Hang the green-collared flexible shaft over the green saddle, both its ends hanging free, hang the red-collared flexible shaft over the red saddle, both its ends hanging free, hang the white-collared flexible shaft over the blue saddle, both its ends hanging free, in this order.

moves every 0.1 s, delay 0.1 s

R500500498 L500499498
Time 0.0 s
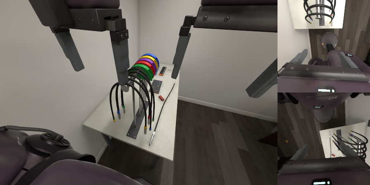C541 R534525285500600500410500544110e582486226 L482526293500600500590500457110e411493262

R501497498 L500497498
R501491498e500492501 L500491498e502491500
R500484498e500483501 L501484498e503481500
R500478498e500479501 L501477498e501478501
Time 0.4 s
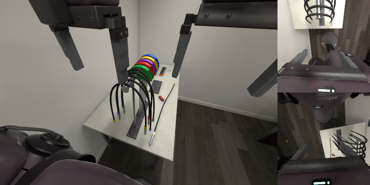C541 R534525285500600500410500544110e582486226 L482525293501600500590499457110e411493262

R500473498e502480501 L500473498e499481503
R501475498e502480501 L500475498e500480502
R501479498e500480501 L500479498e501479501
R500480499e500480501 L500479498e501479501
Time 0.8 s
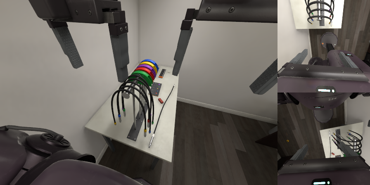C541 R535524285500600500410500544110e582486226 L482524293501600500590499457110e411493263

R500479499e500480501 L501479498e501479501
R500480498e500480501 L501479498e502479500
R501481498e500481501 L500481498e502479500
R501484498e499480502 L500484498e503478499
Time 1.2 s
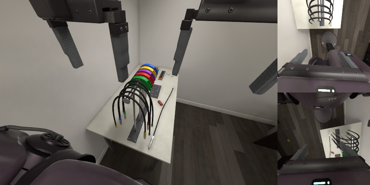C541 R534524285500600500410500544110e582486226 L482524293500600500590499457110e411493262

R500490498e498483503 L500490498e504480498
R500496498
hold
hold
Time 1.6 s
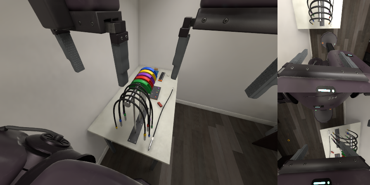C541 R534526285500600500410500544110e581486227 L482526293500600500590499457110e411493262

hold
hold
B500499501
B500496506
B501491514
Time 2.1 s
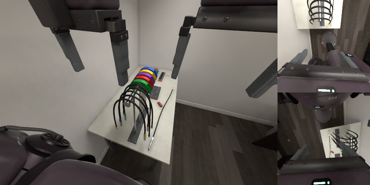C541 R534525285500600500410500544110e582486226 L482526293500600500590499457110e411493262

B502485522
B503479529
B504474536
B504470543
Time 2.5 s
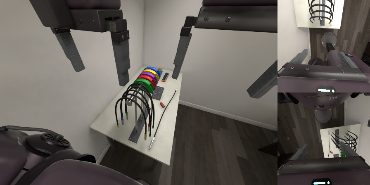C541 R535525284500600500410500544110e583486226 L483526293501600500590499457110e413492261

B505466550
B506462556
B507459561
L501499499 B508455566
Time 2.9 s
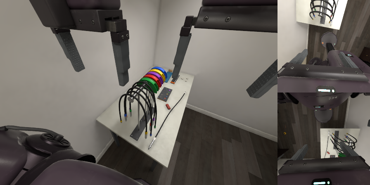C541 R535525285500600500410500544110e584486228 L482526293501600500590499457110e413493259

B508452570
B509450573
B509448576
B510446579
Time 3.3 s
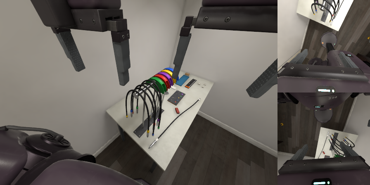C541 R535525285500600500410500544110e585486228 L482526293501600500590499457110e414493259

B510445581
B510444582
B510444582
B510445581
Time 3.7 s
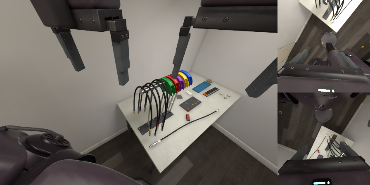C541 R535525285500600500410500544110e582486227 L482526293501600500590499457110e412493262

B510446579
B509447577
B509449575
B509452571
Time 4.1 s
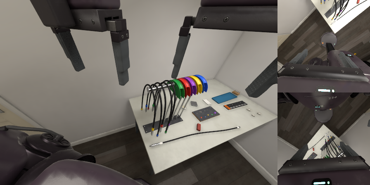C541 R534525285500600500410500544110e584486229 L482526293500600500590499457110e413493259

B508454567
B507457562
B506461557
B505466551
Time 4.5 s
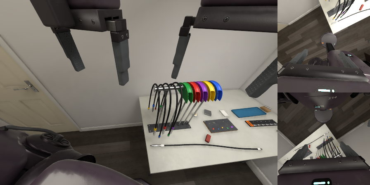C541 R534526285500600500410500544110e581486227 L482526293500600500590499457110e411493262

B504470545
B504474538
B503478531
B502484523
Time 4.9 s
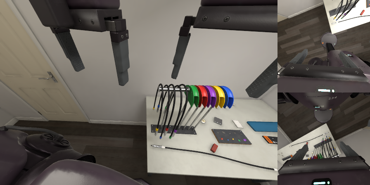C541 R534525285500600500410500544110e581486227 L482526293500600500590500457110e411493262

B501489516
B501494509
hold
hold
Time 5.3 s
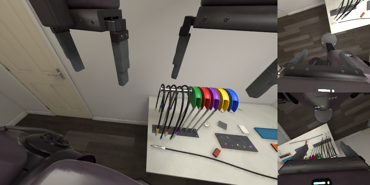C541 R534525285500600500410500544110e581486227 L482526293500600500590500457110e411493262

hold
hold
hold
hold
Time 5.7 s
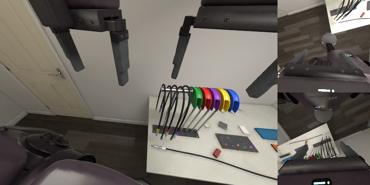C541 R534525285500600500410500544110e582486226 L482526293501600500590499457110e412493262

R501500497
R498500496499502501500
R495501495496504503500
R491503492493506506500
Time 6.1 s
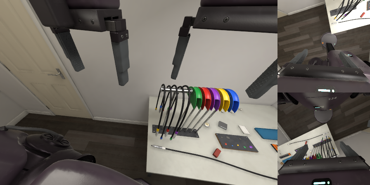C541 R534526284499600498411500546110e582487227 L482526293500600500590499457110e411493262

R487504490491510508500
R484503489489513510500
R480503489487515512500e508505504
R476502491485519513500e509505504
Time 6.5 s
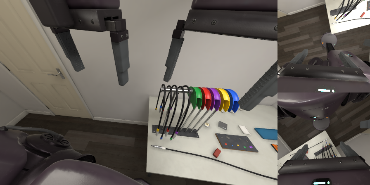C541 R528527281487598486418497557110e585488228 L482526293501600500590499457110e411493262

R472499495483522515500e512507505
R470498500481525516500e514509506
R469497507481528516500e515510506
R470496515481531516500e516511506
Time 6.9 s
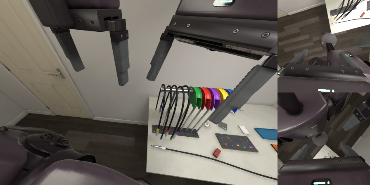C541 R515527280455584470446502584110e591492231 L482526293501600500590499457110e411493262

R473498525481533516500e517512506
R477501534480536515500e517513506
R484505542481538513500e517514505
R493512549483539511500e517515503
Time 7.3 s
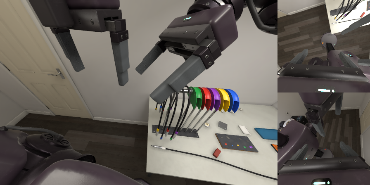C541 R503527293425562479492523597110e598498233 L482526293501600500590499457110e411493262

R502520553484540508500e516514503
R511528553486540505500e514513502
R520535550489539501500e513512501
R529540545492538497500e511511501
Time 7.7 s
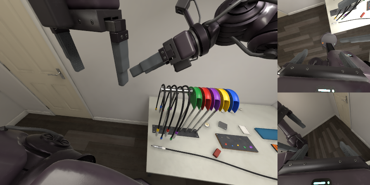C541 R504536314416553509537544582110e602502234 L482526293500600500590499457110e411493262

R537543539495535493500e509510501
R543543531497532490500e507508501
R548542523498530488500e506507501
R552538516499527486500e505507501
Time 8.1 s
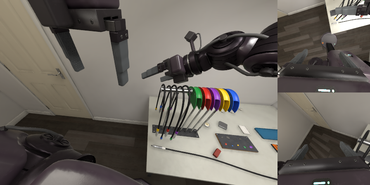C541 R522557333439563548579544542110e607507235 L482526293500600500590499457110e411493262

R553533510500524485500e505506502
R552528504501522484500e504505502
R549523499501519484500e503505502
R544518496501515485500e503505502
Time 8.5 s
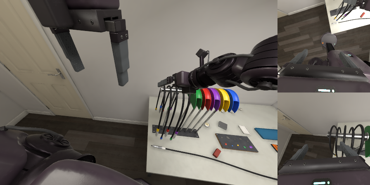C541 R544571337474573564596525511110e610510235 L482526293500600500590499457110e411493262

R539512495502512487500e502504502
R533508494502510488500e502503502
R527505494501508490500e501503503
R519503495500505493500e500502502
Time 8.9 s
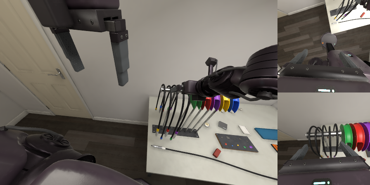C541 R561576336500574568600506494110e611512235 L482526293500600500590499457110e411493262

R512501497500503495500e499501502
R506500498501502497500
hold
hold
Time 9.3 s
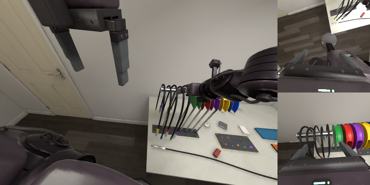C541 R565577335507573568599500490110e611512235 L482526293500600500590500457110e411493262

hold
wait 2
R500498497
hold
hold
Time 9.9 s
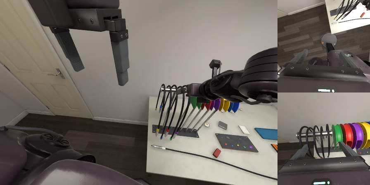C541 R565577334507573568599500490110e611512235 L482526293500600500590499457110e411493262

hold
R499499499500500500460
R499499499500500500460
R500500499500500500460
hold
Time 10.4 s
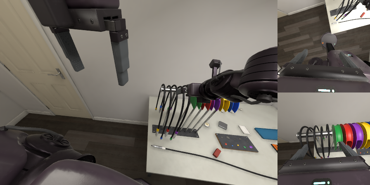C541 R565577335507573568599500490096e611512235 L482526293500600500590499457110e411493262

R500499498500500500460
R500499498500500500460
R500499498500500500460
R500499499500500500460
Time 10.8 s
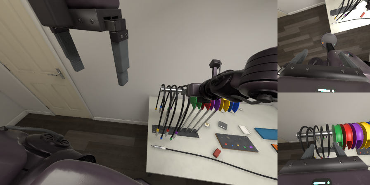C541 R565577334507573568599500490050e611512235 L482526293500600500590499457110e411493262

R499499499500500500473
hold
R500501499
R499504502
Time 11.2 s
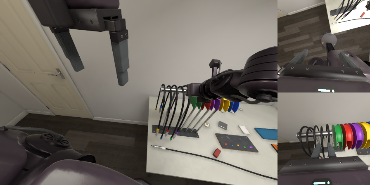C541 R565577335507573568599500490023e611512235 L482526293500600500590499457110e411493262

R497509506
R496514510
R496517513
R498516514
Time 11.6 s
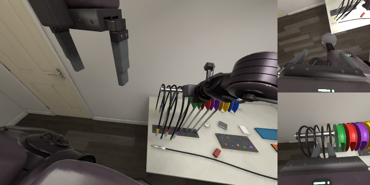C541 R564583339507573568599500489023e609514241 L482526293500600500590500457110e411493262

R500515513
R501512510
R501509507
R500505503
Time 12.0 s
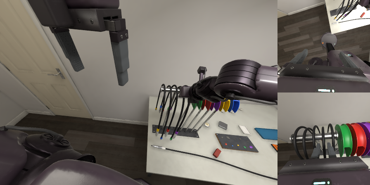C541 R564588344507573567599500489023e609516245 L482526293500600500590499457110e411493261

hold
hold
R500499498500501501476
hold
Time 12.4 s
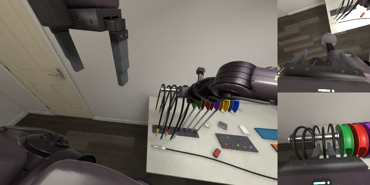C541 R564589345507573568599500489023e608517246 L482526293500600500590499457110e411493262

R501499499500500500500
hold
hold
hold
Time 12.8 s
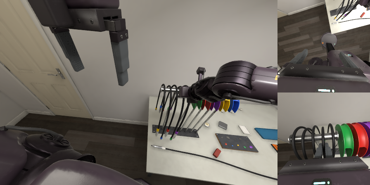C541 R564589345507574567599500489008e608517246 L482526293500600500590499457110e411493262

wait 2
R499493498
R499484498
R500473499e496488494
R500464498
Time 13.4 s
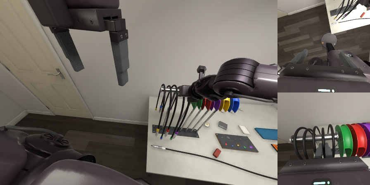C541 R564585345507574567599500489008e607514244 L482526293500600500590499457110e411493261

R499454498
R500447498
R500445498
R501445499e488482490
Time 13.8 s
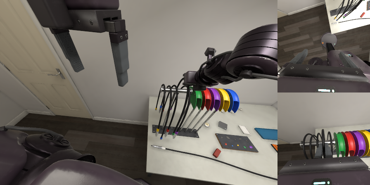C541 R564568345507574567599500489008e606509241 L482526293500600500590499457110e411493261

R501445499e486481491
R499444498e485482493
R499444498e483483495
R500444498e481484497
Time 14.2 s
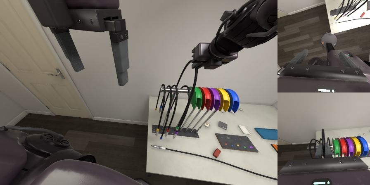C541 R564541345507574567599500489008e598499236 L482526293500600500590499457110e411493261

R500444498e478484498
R500445498e474484500
R500445499e470484501
R500446499e464482498
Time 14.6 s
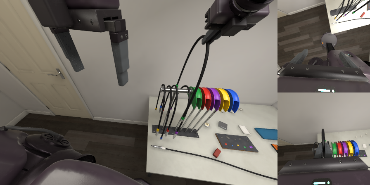C541 R564519345507574567599500489008e590494235 L482526293500600500590500457110e411493261

R503452498e465485499
R507461497e470490500
R512472497e478494500
R516480497e487497501
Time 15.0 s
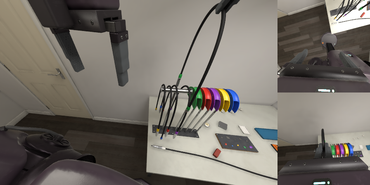C541 R566498345507574567599500489008e573486235 L482526293501600500590499457110e412493261

R517489497e497500501
R517496497501500500500e505502500
R517499497e507502499
R516499497
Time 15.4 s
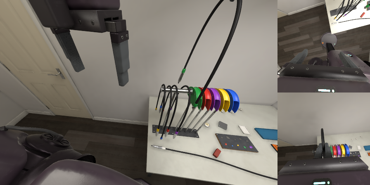C541 R573494344507574567599500489008e573486234 L482526293500600500590499457110e411493261

R515498496
R515500496501500500500
R515506496
R515514497
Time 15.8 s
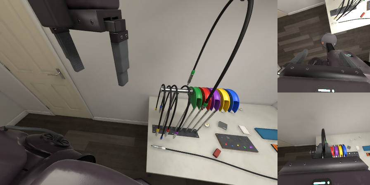C541 R580495344507573568599500489008e578487233 L482526293501600500590499457110e411493261

R513524497
R510533497
R505540497
R501545498
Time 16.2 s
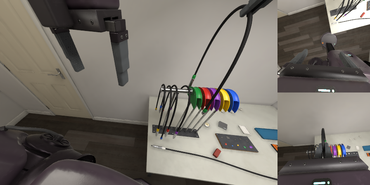C541 R584505344507573568599500489008e587490230 L482526293501600500590499457110e411493261

R499546498
R499546498
R499547498
R499547498
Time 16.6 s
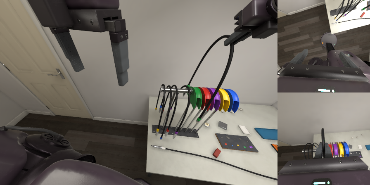C541 R585526344507573568599500489008e600497227 L482526293500600500590499457110e411493262

R499547498
R500546498
R500546498
R499546498e511515505
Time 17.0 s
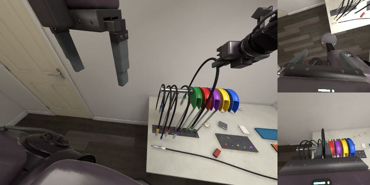C541 R584547344507573568599500489008e608505228 L482526293500600500590499457110e411493261

R499547498e509514506
R499545499e509515507
R500542498e507514508
R500536498
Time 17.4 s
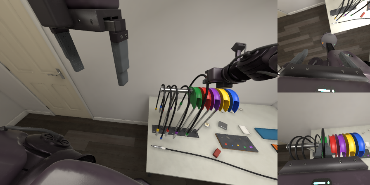C541 R584569344507573568599500489008e613511230 L482526293500600500590499457110e411493261

R499526498
R499518498
R500510498
R500506498
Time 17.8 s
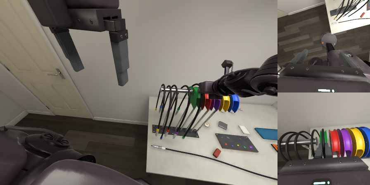C541 R584583343507573568599500489008e615516232 L482526293500600500590500457110e411493261

R499502499
hold
hold
hold
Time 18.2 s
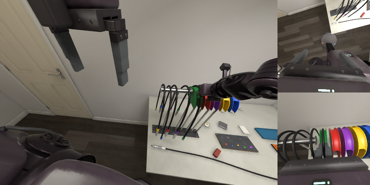C541 R584584344507573568599500489008e615517233 L482526293500600500590499457110e411493261

hold
hold
hold
hold
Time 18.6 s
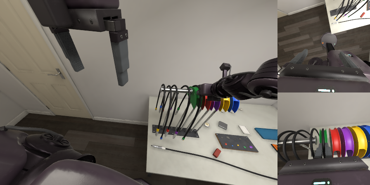C541 R584584344507573568599500489008e615516233 L482526293500600500590499457110e411493261

hold
hold
hold
R500498498501500499511
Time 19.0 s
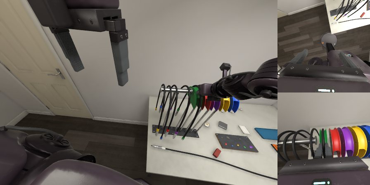C541 R584584344507573568599500489008e615516233 L482526293500600500590499457110e411493261

R500499498
R499499499500500500500
R499499499
hold
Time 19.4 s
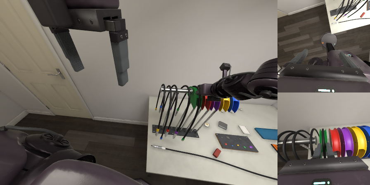C541 R584584344507573568599500489019e615516233 L482526293500600500590500457110e411493262

R500496495
R499490490500500500504
R493483485
R485478480
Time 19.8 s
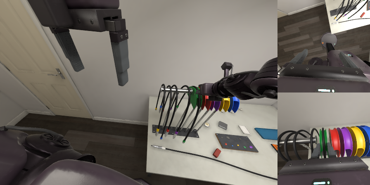C541 R584582342507573568599500489023e615516231 L482526293500600500590499457110e411493261

R471484482
R457496489e484485515
R452504496e478484525
R454506499e477488527
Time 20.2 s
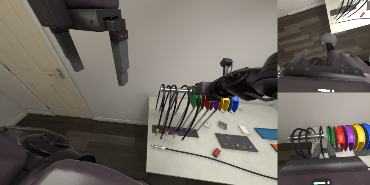C541 R572576336507573568599500489023e612511232 L482526293500600500590500457110e411493262

R463506499e480492523
R474504498e485495516
R486501497501500500500
R495500497
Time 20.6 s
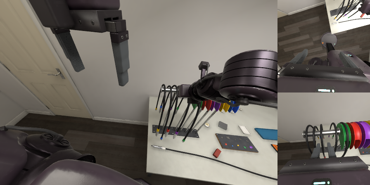C541 R555579335508573568599500489023e603506240 L482526293500600500590499457110e411493261

hold
hold
hold
hold
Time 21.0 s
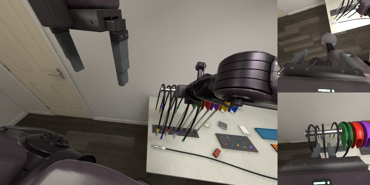C541 R555579335508573568599500489023e602506241 L482526293500600500590500457110e411493262

hold
hold
hold
R501503502
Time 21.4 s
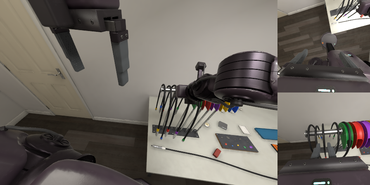C541 R555579335508573568599500489023e603506241 L482526293500600500590499457110e411493262

R502508507
R502513511499500500500
R501516514
R501516514
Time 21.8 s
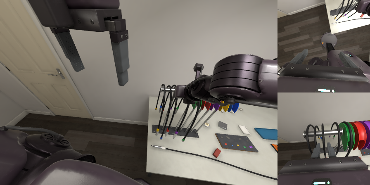C541 R555583339508573567599500489023e602509246 L482526293500600500590499457110e411493262

R501514512
R501511509
R501509507
R501505503
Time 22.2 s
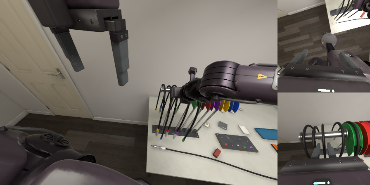C541 R556589345508573567599500489023e601512250 L482526293500600500590499457110e411493261

hold
hold
R501499498500500501477
hold
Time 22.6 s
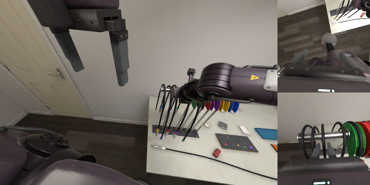C541 R556591346508573567599500489023e601512251 L482526293500600500590499457110e411493261

hold
hold
hold
hold
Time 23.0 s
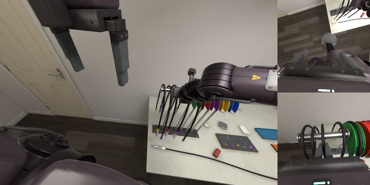C541 R556590346507574567599500489008e601513251 L482526293500600500590499457110e411493261

hold
hold
R500492499
R500484499
R500474499e496489492
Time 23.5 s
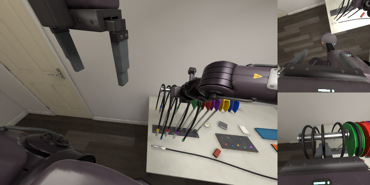C541 R556589346507574567599500489008e601512250 L482526293500600500590499457110e411493261

R500466497
R499456497
R500449498
R500446499
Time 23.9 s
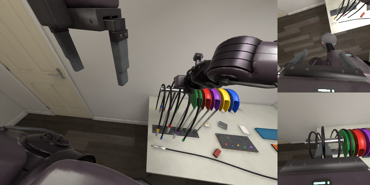C541 R556570346507574567599500489008e599505244 L482526293501600500590499457110e411493261

R500446499e490483488
R500447499e488483489
R500447498e487485491
R499447498e486486492
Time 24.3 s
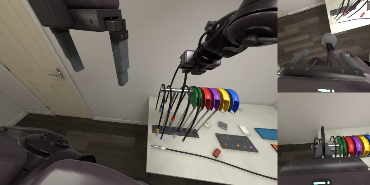C541 R556547346507574567599500489008e594498239 L482526293500600500590499457110e411493261

R500446498e483486494
R500446498e481487495
R500446498e478487497
R500447498e475487498
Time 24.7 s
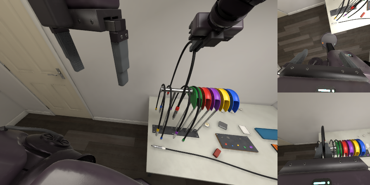C541 R555526346507574567599500489008e589493236 L482526293500600500590500457110e411493261

R501448498e473488500
R507455498e476491500
R514463497
R522473495
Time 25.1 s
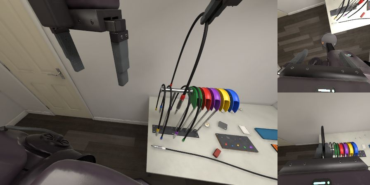C541 R558504346507574567599500489008e576487235 L482526293501600500590499457110e412493261

R529481494
R532490494
R532496494
R531499494501500499500
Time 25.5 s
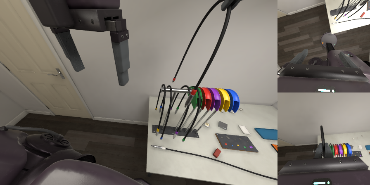C541 R569499344507574567599500489008e577487234 L482526293500600500590499457110e411493261

R530499494
R529499493
R529500493
R530506494
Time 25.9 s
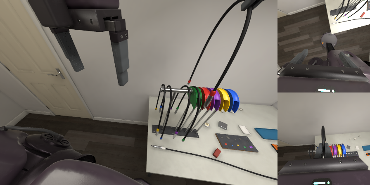C541 R584499342508573567599500489008e584489231 L482526293500600500590499457110e411493261

R529515495
R524526495
R517535496
R508543497501500500500
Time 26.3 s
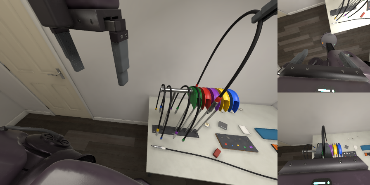C541 R595511341508573567599500489008e596494227 L482526293500600500590499457110e411493262

R502548497e528518490
R499550498e524518492
R498550498e521519496
R499551498e519519498
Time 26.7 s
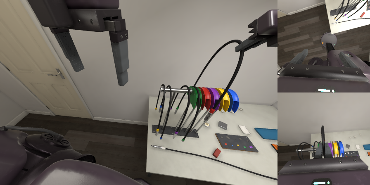C541 R595533341508573568599499489008e607502223 L482526293500600500590499457110e411493262

R500551498
R500550499
R499550498
R499550498
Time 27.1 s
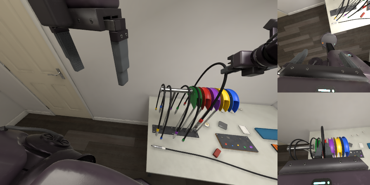C541 R596557341508573568599500489008e614511223 L482526293500600500590499457110e411493262

R499549498e510516505
R499545498e508513505
R499538499e506513506
R499529499e505511506
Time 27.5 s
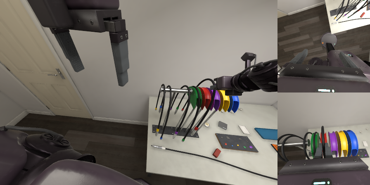C541 R596577341508573568599500489008e618517225 L482526293500600500590500457110e411493261

R499520498e503508505
R499511498
R500506498
hold
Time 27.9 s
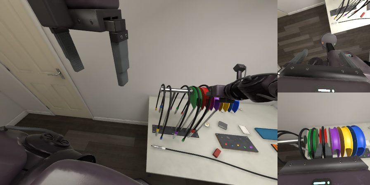C541 R596584341508573568599500489008e619519225 L482526293500600500590500457110e411493261

R499500499
R499499499
hold
hold
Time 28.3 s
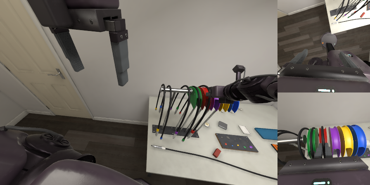C541 R596584341508573568599500489008e619520226 L482526293500600500590500457110e411493261

hold
hold
hold
hold
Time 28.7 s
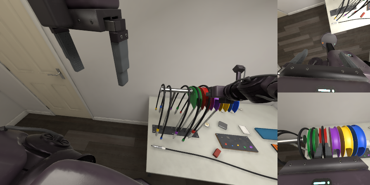C541 R596584341508573568599500489008e619520226 L482526293500600500590500457110e411493261

hold
hold
hold
hold
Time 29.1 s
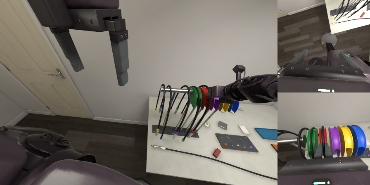C541 R596584341508573568599500489008e619520226 L482526293500600500590500457110e411493261

hold
hold
hold
hold
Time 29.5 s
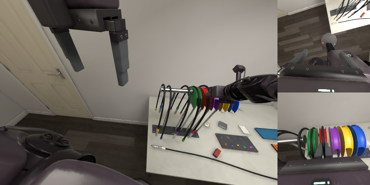C541 R596584341508573568599500489008e619520226 L482526293500600500590500457110e411493261

hold
hold
hold
R499499499500500500511
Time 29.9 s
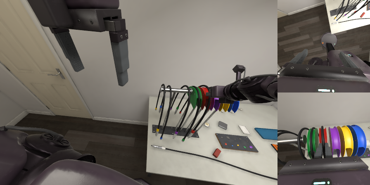C541 R596584341508573568599500489008e619520226 L482526293500600500590500457110e411493261

hold
hold
hold
hold
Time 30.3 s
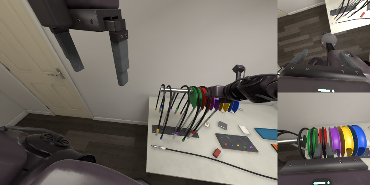C541 R596584341508573568599500489019e619520226 L482526293500600500590500457110e411493261

hold
R500497496
R499491491
R500485484500501500519
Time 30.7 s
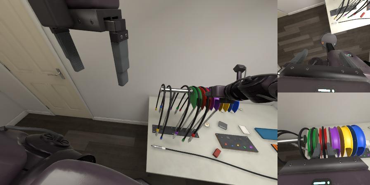C541 R596583340508573568599500489019e619520225 L482526293500600500590499457110e411493261

R503482476500502500500
R511487470500506500500
R522502467499512500500
R530514467498516501500
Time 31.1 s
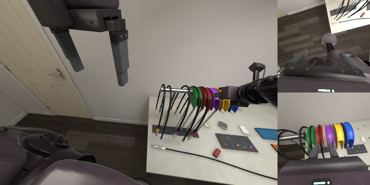C541 R601579328514573566598500479038e622521214 L482526293501600500590499457110e411493262

R534520467498518501500
R535523468498518500500
R532525469499518500500
R529527471499518501500
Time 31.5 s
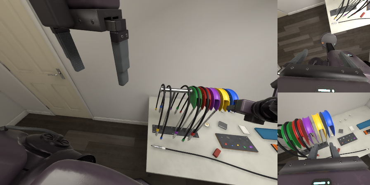C541 R614587315528575560590500457038e624526208 L482526293500600500590500457110e411493262

R526530474498517501500e506519498
R522534478498517500500e506518504
R519536483499518501500e503510511
R516537488499518501500e502505517
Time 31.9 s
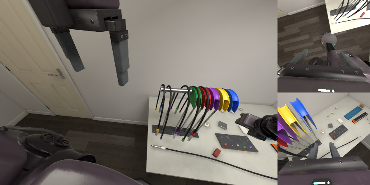C541 R627604304543577547573501431038e627535207 L482526293500600500590500457110e411493262

R513540491499518501500e501503524
R511543492500518501500e501510529
R509545494500517501500e501516531
R507546495500517501500e498514535
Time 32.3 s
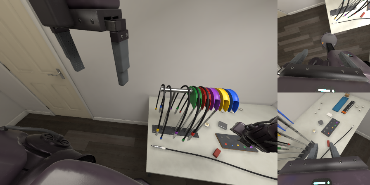C541 R632623301553578533552501414038e628539218 L482526293500600500590500457110e411493262

R507547495500518501500
R507547495499517501500
R507546496499517502500
R507546495500518502500
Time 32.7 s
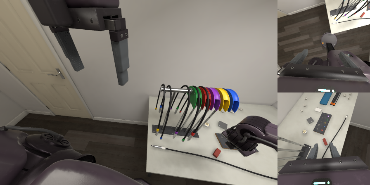C541 R636642299558580519530501405038e626544230 L482526293500600500590500457110e411493262

R507547495500517501500
R506547495500517501500e485527531
R505545495500517501500
R504544496500516501500
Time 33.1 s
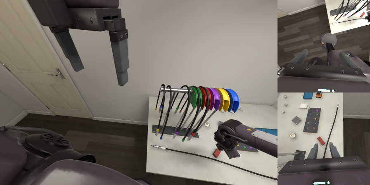C541 R639666298559581501500501400038e620559246 L482526293500600500590500457110e411493261

R503546496500515502500
R502546497500513501500
R500543497500510501500
R499537498500508501500
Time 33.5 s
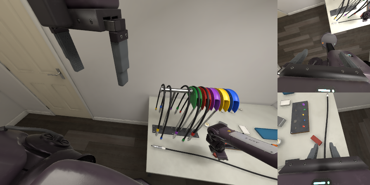C541 R640684297557582490481500402038e613572252 L482526293500600500590500457110e411493261

R499527498500506500500
R498515499500504500500
R499505499
hold
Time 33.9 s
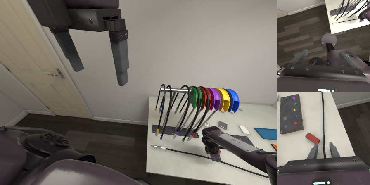C541 R640695296555582485473500404038e605583256 L482526293500600500590500457110e411493261

hold
R500506499501500500491
R500513499
R500519499500500501500
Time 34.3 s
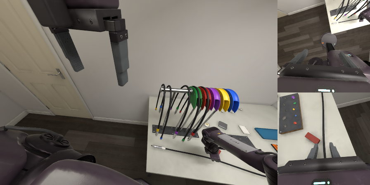C541 R640698296555582485473500404032e604585257 L482526293500600500590500457110e411493262

R500522500500501501500
R499521500
R499516499
R500511499
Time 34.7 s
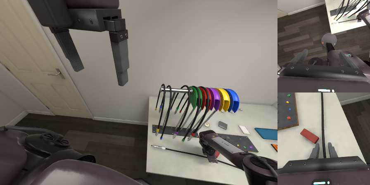C541 R640706296554583484472500404029e597592258 L482526293500600500590500457110e411493261

R500509499
R499505499
hold
hold
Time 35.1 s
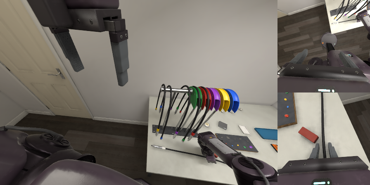C541 R641709297554583484472500404029e592596259 L482526293501600500590499457110e411493262

hold
R499501498
R499500498501500501470
hold
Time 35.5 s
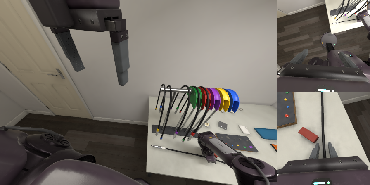C541 R641709297554583484472500404029e592596259 L482526293500600500590499457110e411493262

R499499498500500500500
hold
hold
hold
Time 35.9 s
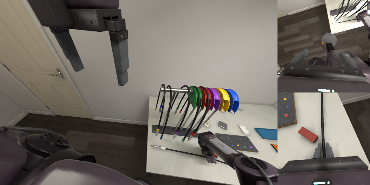C541 R641709296554583484472500404009e593596258 L482526293500600500590500457110e411493261

hold
hold
R500498499
R500493499
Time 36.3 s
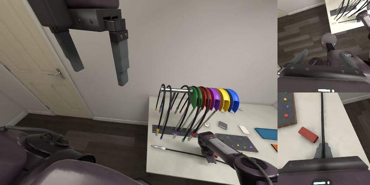C541 R640709296554583484472500404008e593595258 L482526293500600500590499457110e411493261

R500485499
R500476499
R500467498
R500458498
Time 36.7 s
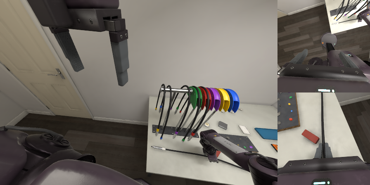C541 R640699296554583485472501404008e603586256 L482526293500600500590499457110e411493261

R500453498
R500450498e521466493
R499449499
R499449499
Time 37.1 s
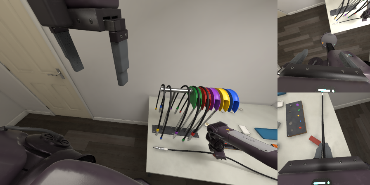C541 R640681296554583485472501404008e612575253 L482526293500600500590500457110e410493261

R500449499
R500449499e509473493
R499449499e506465497
R499450499e500458501
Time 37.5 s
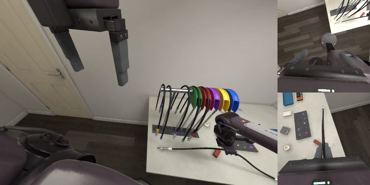C541 R640656296554583485472501404008e619558248 L482526293500600500590500457110e410493261

R500449499e497455502
R499449499e495455499
R499450499e494460497
R499455498500499500500e495468495
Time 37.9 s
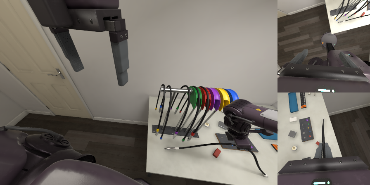C541 R640634296554583485472501404008e618538246 L482526293500600500590500457110e411493261

R500460498500498500500e496474493
R500464499500497500500e496477492
R500465500500495500500e495477492
R500465500499494500500e495477491
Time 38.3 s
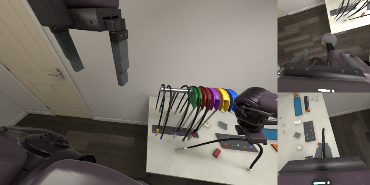C541 R640619296554583488476501403008e617529243 L482526293500600500590500457110e411493261

R499466500500494500500e494478490
R499467499500494499500e494480490
R499468499500494499500e494482490
R499474499500496500500e494486493
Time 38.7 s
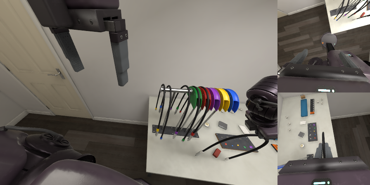C541 R641605296556583493486501401008e615519237 L482526293500600500590500457110e411493261

R499481500500497500500e495490496
R499490500
hold
R499499499
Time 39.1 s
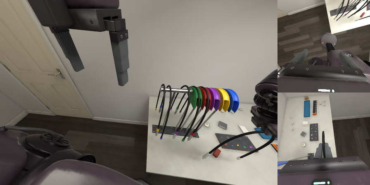C541 R641599297556583495490500401008e613514234 L482526293500600500590500457110e411493261

hold
hold
hold
hold
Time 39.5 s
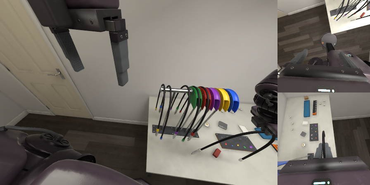C541 R641599297556583494490500401008e613514234 L482526293500600500590500457110e411493261

R498498499
hold
hold
hold
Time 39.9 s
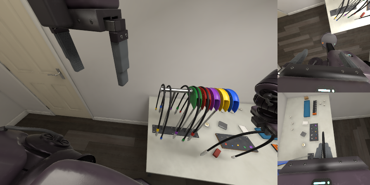C541 R640599297556583495490500401008e613514234 L482526293500600500590500457110e411493261

hold
hold
hold
hold
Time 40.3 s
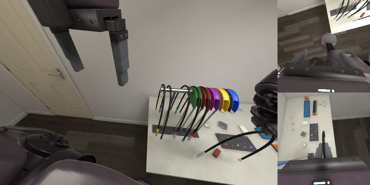C541 R640599297556583495490500401008e613514234 L482526293500600500590500457110e411493261

hold
hold
hold
hold
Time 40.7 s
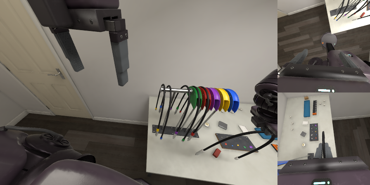C541 R640599297556583495490501401008e613514234 L482526293500600500590500457110e411493261

hold
hold
hold
hold
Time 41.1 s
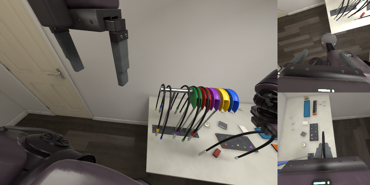C541 R640599297556583495490500401008e613514234 L482526293500600500590500457110e411493261

hold
hold
hold
hold
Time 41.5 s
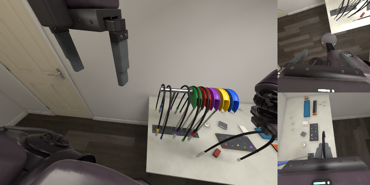C541 R640599297556583495490500401008e613514234 L482526293500600500590500457110e411493261

hold
hold
hold
hold
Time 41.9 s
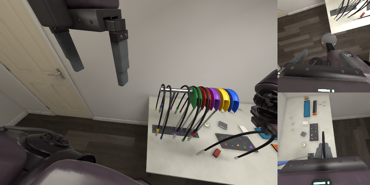C541 R640599297556583495490500401008e613514234 L482526293500600500590500457110e411493261

hold
hold
hold
hold
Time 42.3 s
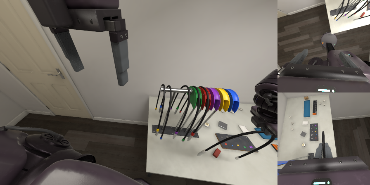C541 R640599297556583495490500401008e613514234 L482526293500600500590500457110e411493261

hold
hold
hold
hold
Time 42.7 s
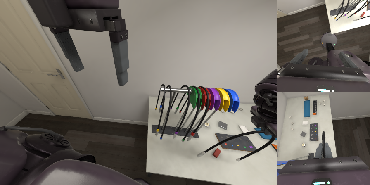C541 R640599297556583495490500401008e613514234 L482526293500600500590500457110e411493261

hold
hold
hold
hold
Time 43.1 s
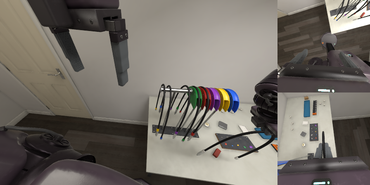C541 R640599297556583495490500401008e613514234 L482526293500600500590500457110e411493261

hold
hold
hold
hold
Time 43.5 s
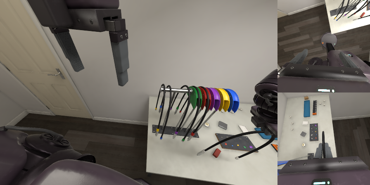C541 R640599297556583495490500401008e613514234 L482526293500600500590500457110e411493261

hold
hold
hold
hold
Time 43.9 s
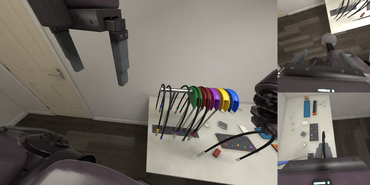C541 R640599297556583495490500401008e613514234 L482526293500600500590500457110e411493261

hold
hold
hold
hold
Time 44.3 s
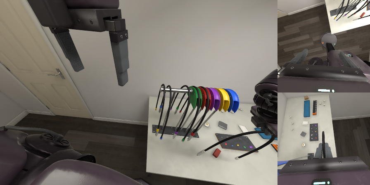C541 R640599297556583495490500401008e613514234 L482526293500600500590500457110e411493261

hold
hold
R499495500500498500500
R499491502500496500500e495492499
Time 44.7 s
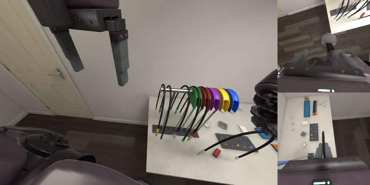C541 R640598297556583495491500400008e613514233 L482526293500600500590500457110e411493261

R499485504500494500500e491486497
R499480505500491499500e494488493
R500474507501487499500e497490487
R500470510501485500500
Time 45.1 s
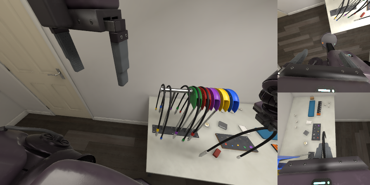C541 R641592299557582501502500400008e611510231 L482526293500600500590500457110e411493261

R500468513500484500500
R500468516501483499500
R499471520501482499500
R498475522501482499500
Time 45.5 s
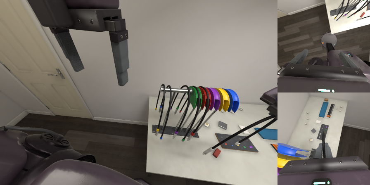C541 R641579306555582516527501404008e610506224 L482526293500600500590500457110e411493262

R498480521501482499500
R498485520501482499500
R498487521501483499500e507508500
R497488522501483500500e510513502
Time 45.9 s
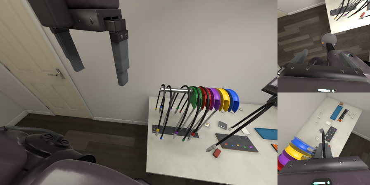C541 R641571316549581531552501415008e611506221 L482526293500600500590500457110e411493261

R497490522500482500500e509512504
R497491524500482499500e505508506
R496491525501482499500e504508508
R495491525501482499500e504510509
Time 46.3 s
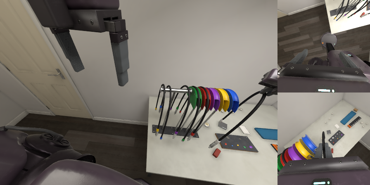C541 R639567328538581545576501435008e615511223 L482526293500600500590500457110e411493261

R496491524501482499500
R495493523501482500500
R494495521501482500500
R492499519501483499500e504511511
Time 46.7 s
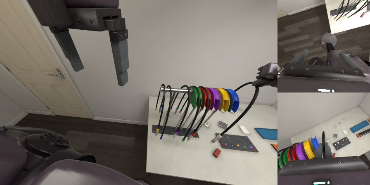C541 R638565338526581553589501455008e615513226 L482526293500600500590500457110e411493261

R489506516501483499500
R487513513501484500500
R487514509501486500500
R489514505501488500500
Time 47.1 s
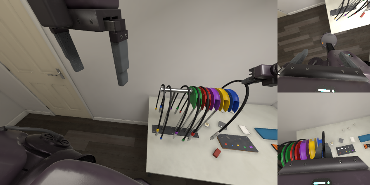C541 R633570346512580559598500481008e617519229 L482526293500600500590500457110e410493261

R491513502501492500500
R494513500500496500500
R496514500
R498515500
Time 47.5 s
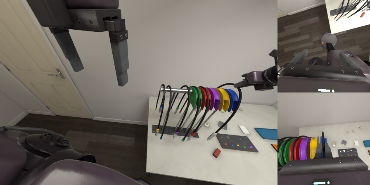C541 R631576347507580560599500489008e619522230 L482526293500600500590500457110e410493261

R498514499
R499510498
R499505498
hold
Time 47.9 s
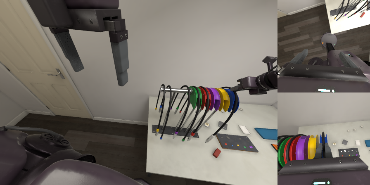C541 R631582347507580560599500489008e620523229 L482526293500600500590500457110e410493261

hold
hold
hold
hold
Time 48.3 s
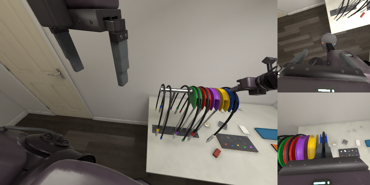C541 R631582347507580560599500489008e620524230 L482526293500600500590500457110e410493261

hold
hold
hold
hold
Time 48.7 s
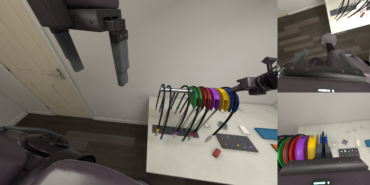C541 R631582347507580560599500489008e620524230 L482526293500600500590500457110e410493261

hold
hold
R499499499500500500511
hold
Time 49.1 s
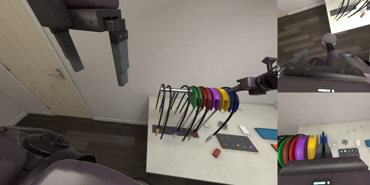C541 R631582347507580560599500489008e620524230 L482526293500600500590500457110e410493261

hold
hold
hold
hold
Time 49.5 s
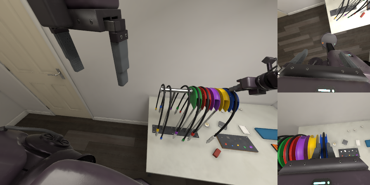C541 R631582347507580560599500489019e620524230 L482526293500600500590500457110e411493261

R499499498
R499494495
R498487490
R498478483
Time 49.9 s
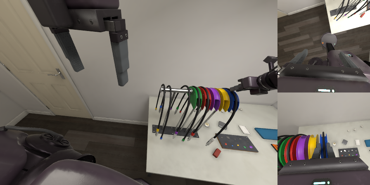C541 R631580346507580560599500489019e620523229 L482526293500600500590500457110e411493261

R498472475500500500540
R500472466500500500540e502493472
R502475460500500500540e503496467
R504480460500500500540
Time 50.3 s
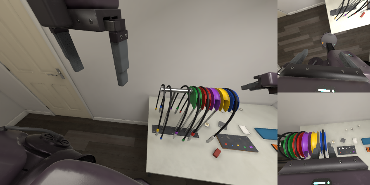C541 R631569334507579560599500489032e621521219 L482526293500600500590500457110e411493261

R504484465500500500527
R503488473
R501492482
R500496491
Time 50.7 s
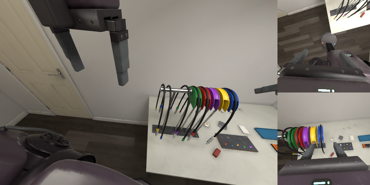C541 R633562321507579561599500489066e623523206 L482526293500600500590500457110e411493262

hold
hold
hold
hold
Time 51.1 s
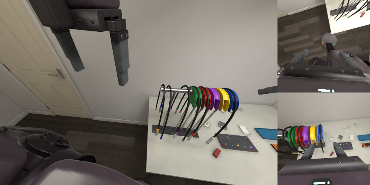C541 R633562319507579560599500489066e623523204 L482526293500600500590500457110e411493262

hold
hold
hold
hold
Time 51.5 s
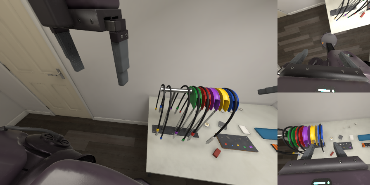C541 R633562319507579560599500489066e623523205 L482526293500600500590500457110e411493262

hold
hold
hold
hold
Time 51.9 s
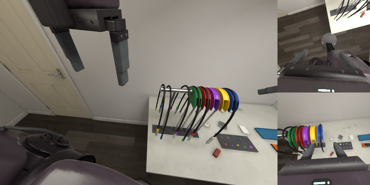C541 R633562319507580560599500489066e623523204 L482526293500600500590500457110e411493262

hold
hold
hold
hold
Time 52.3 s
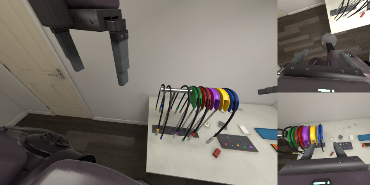C541 R633562319507580560599500489066e623523204 L482526293500600500590500457110e411493262

done
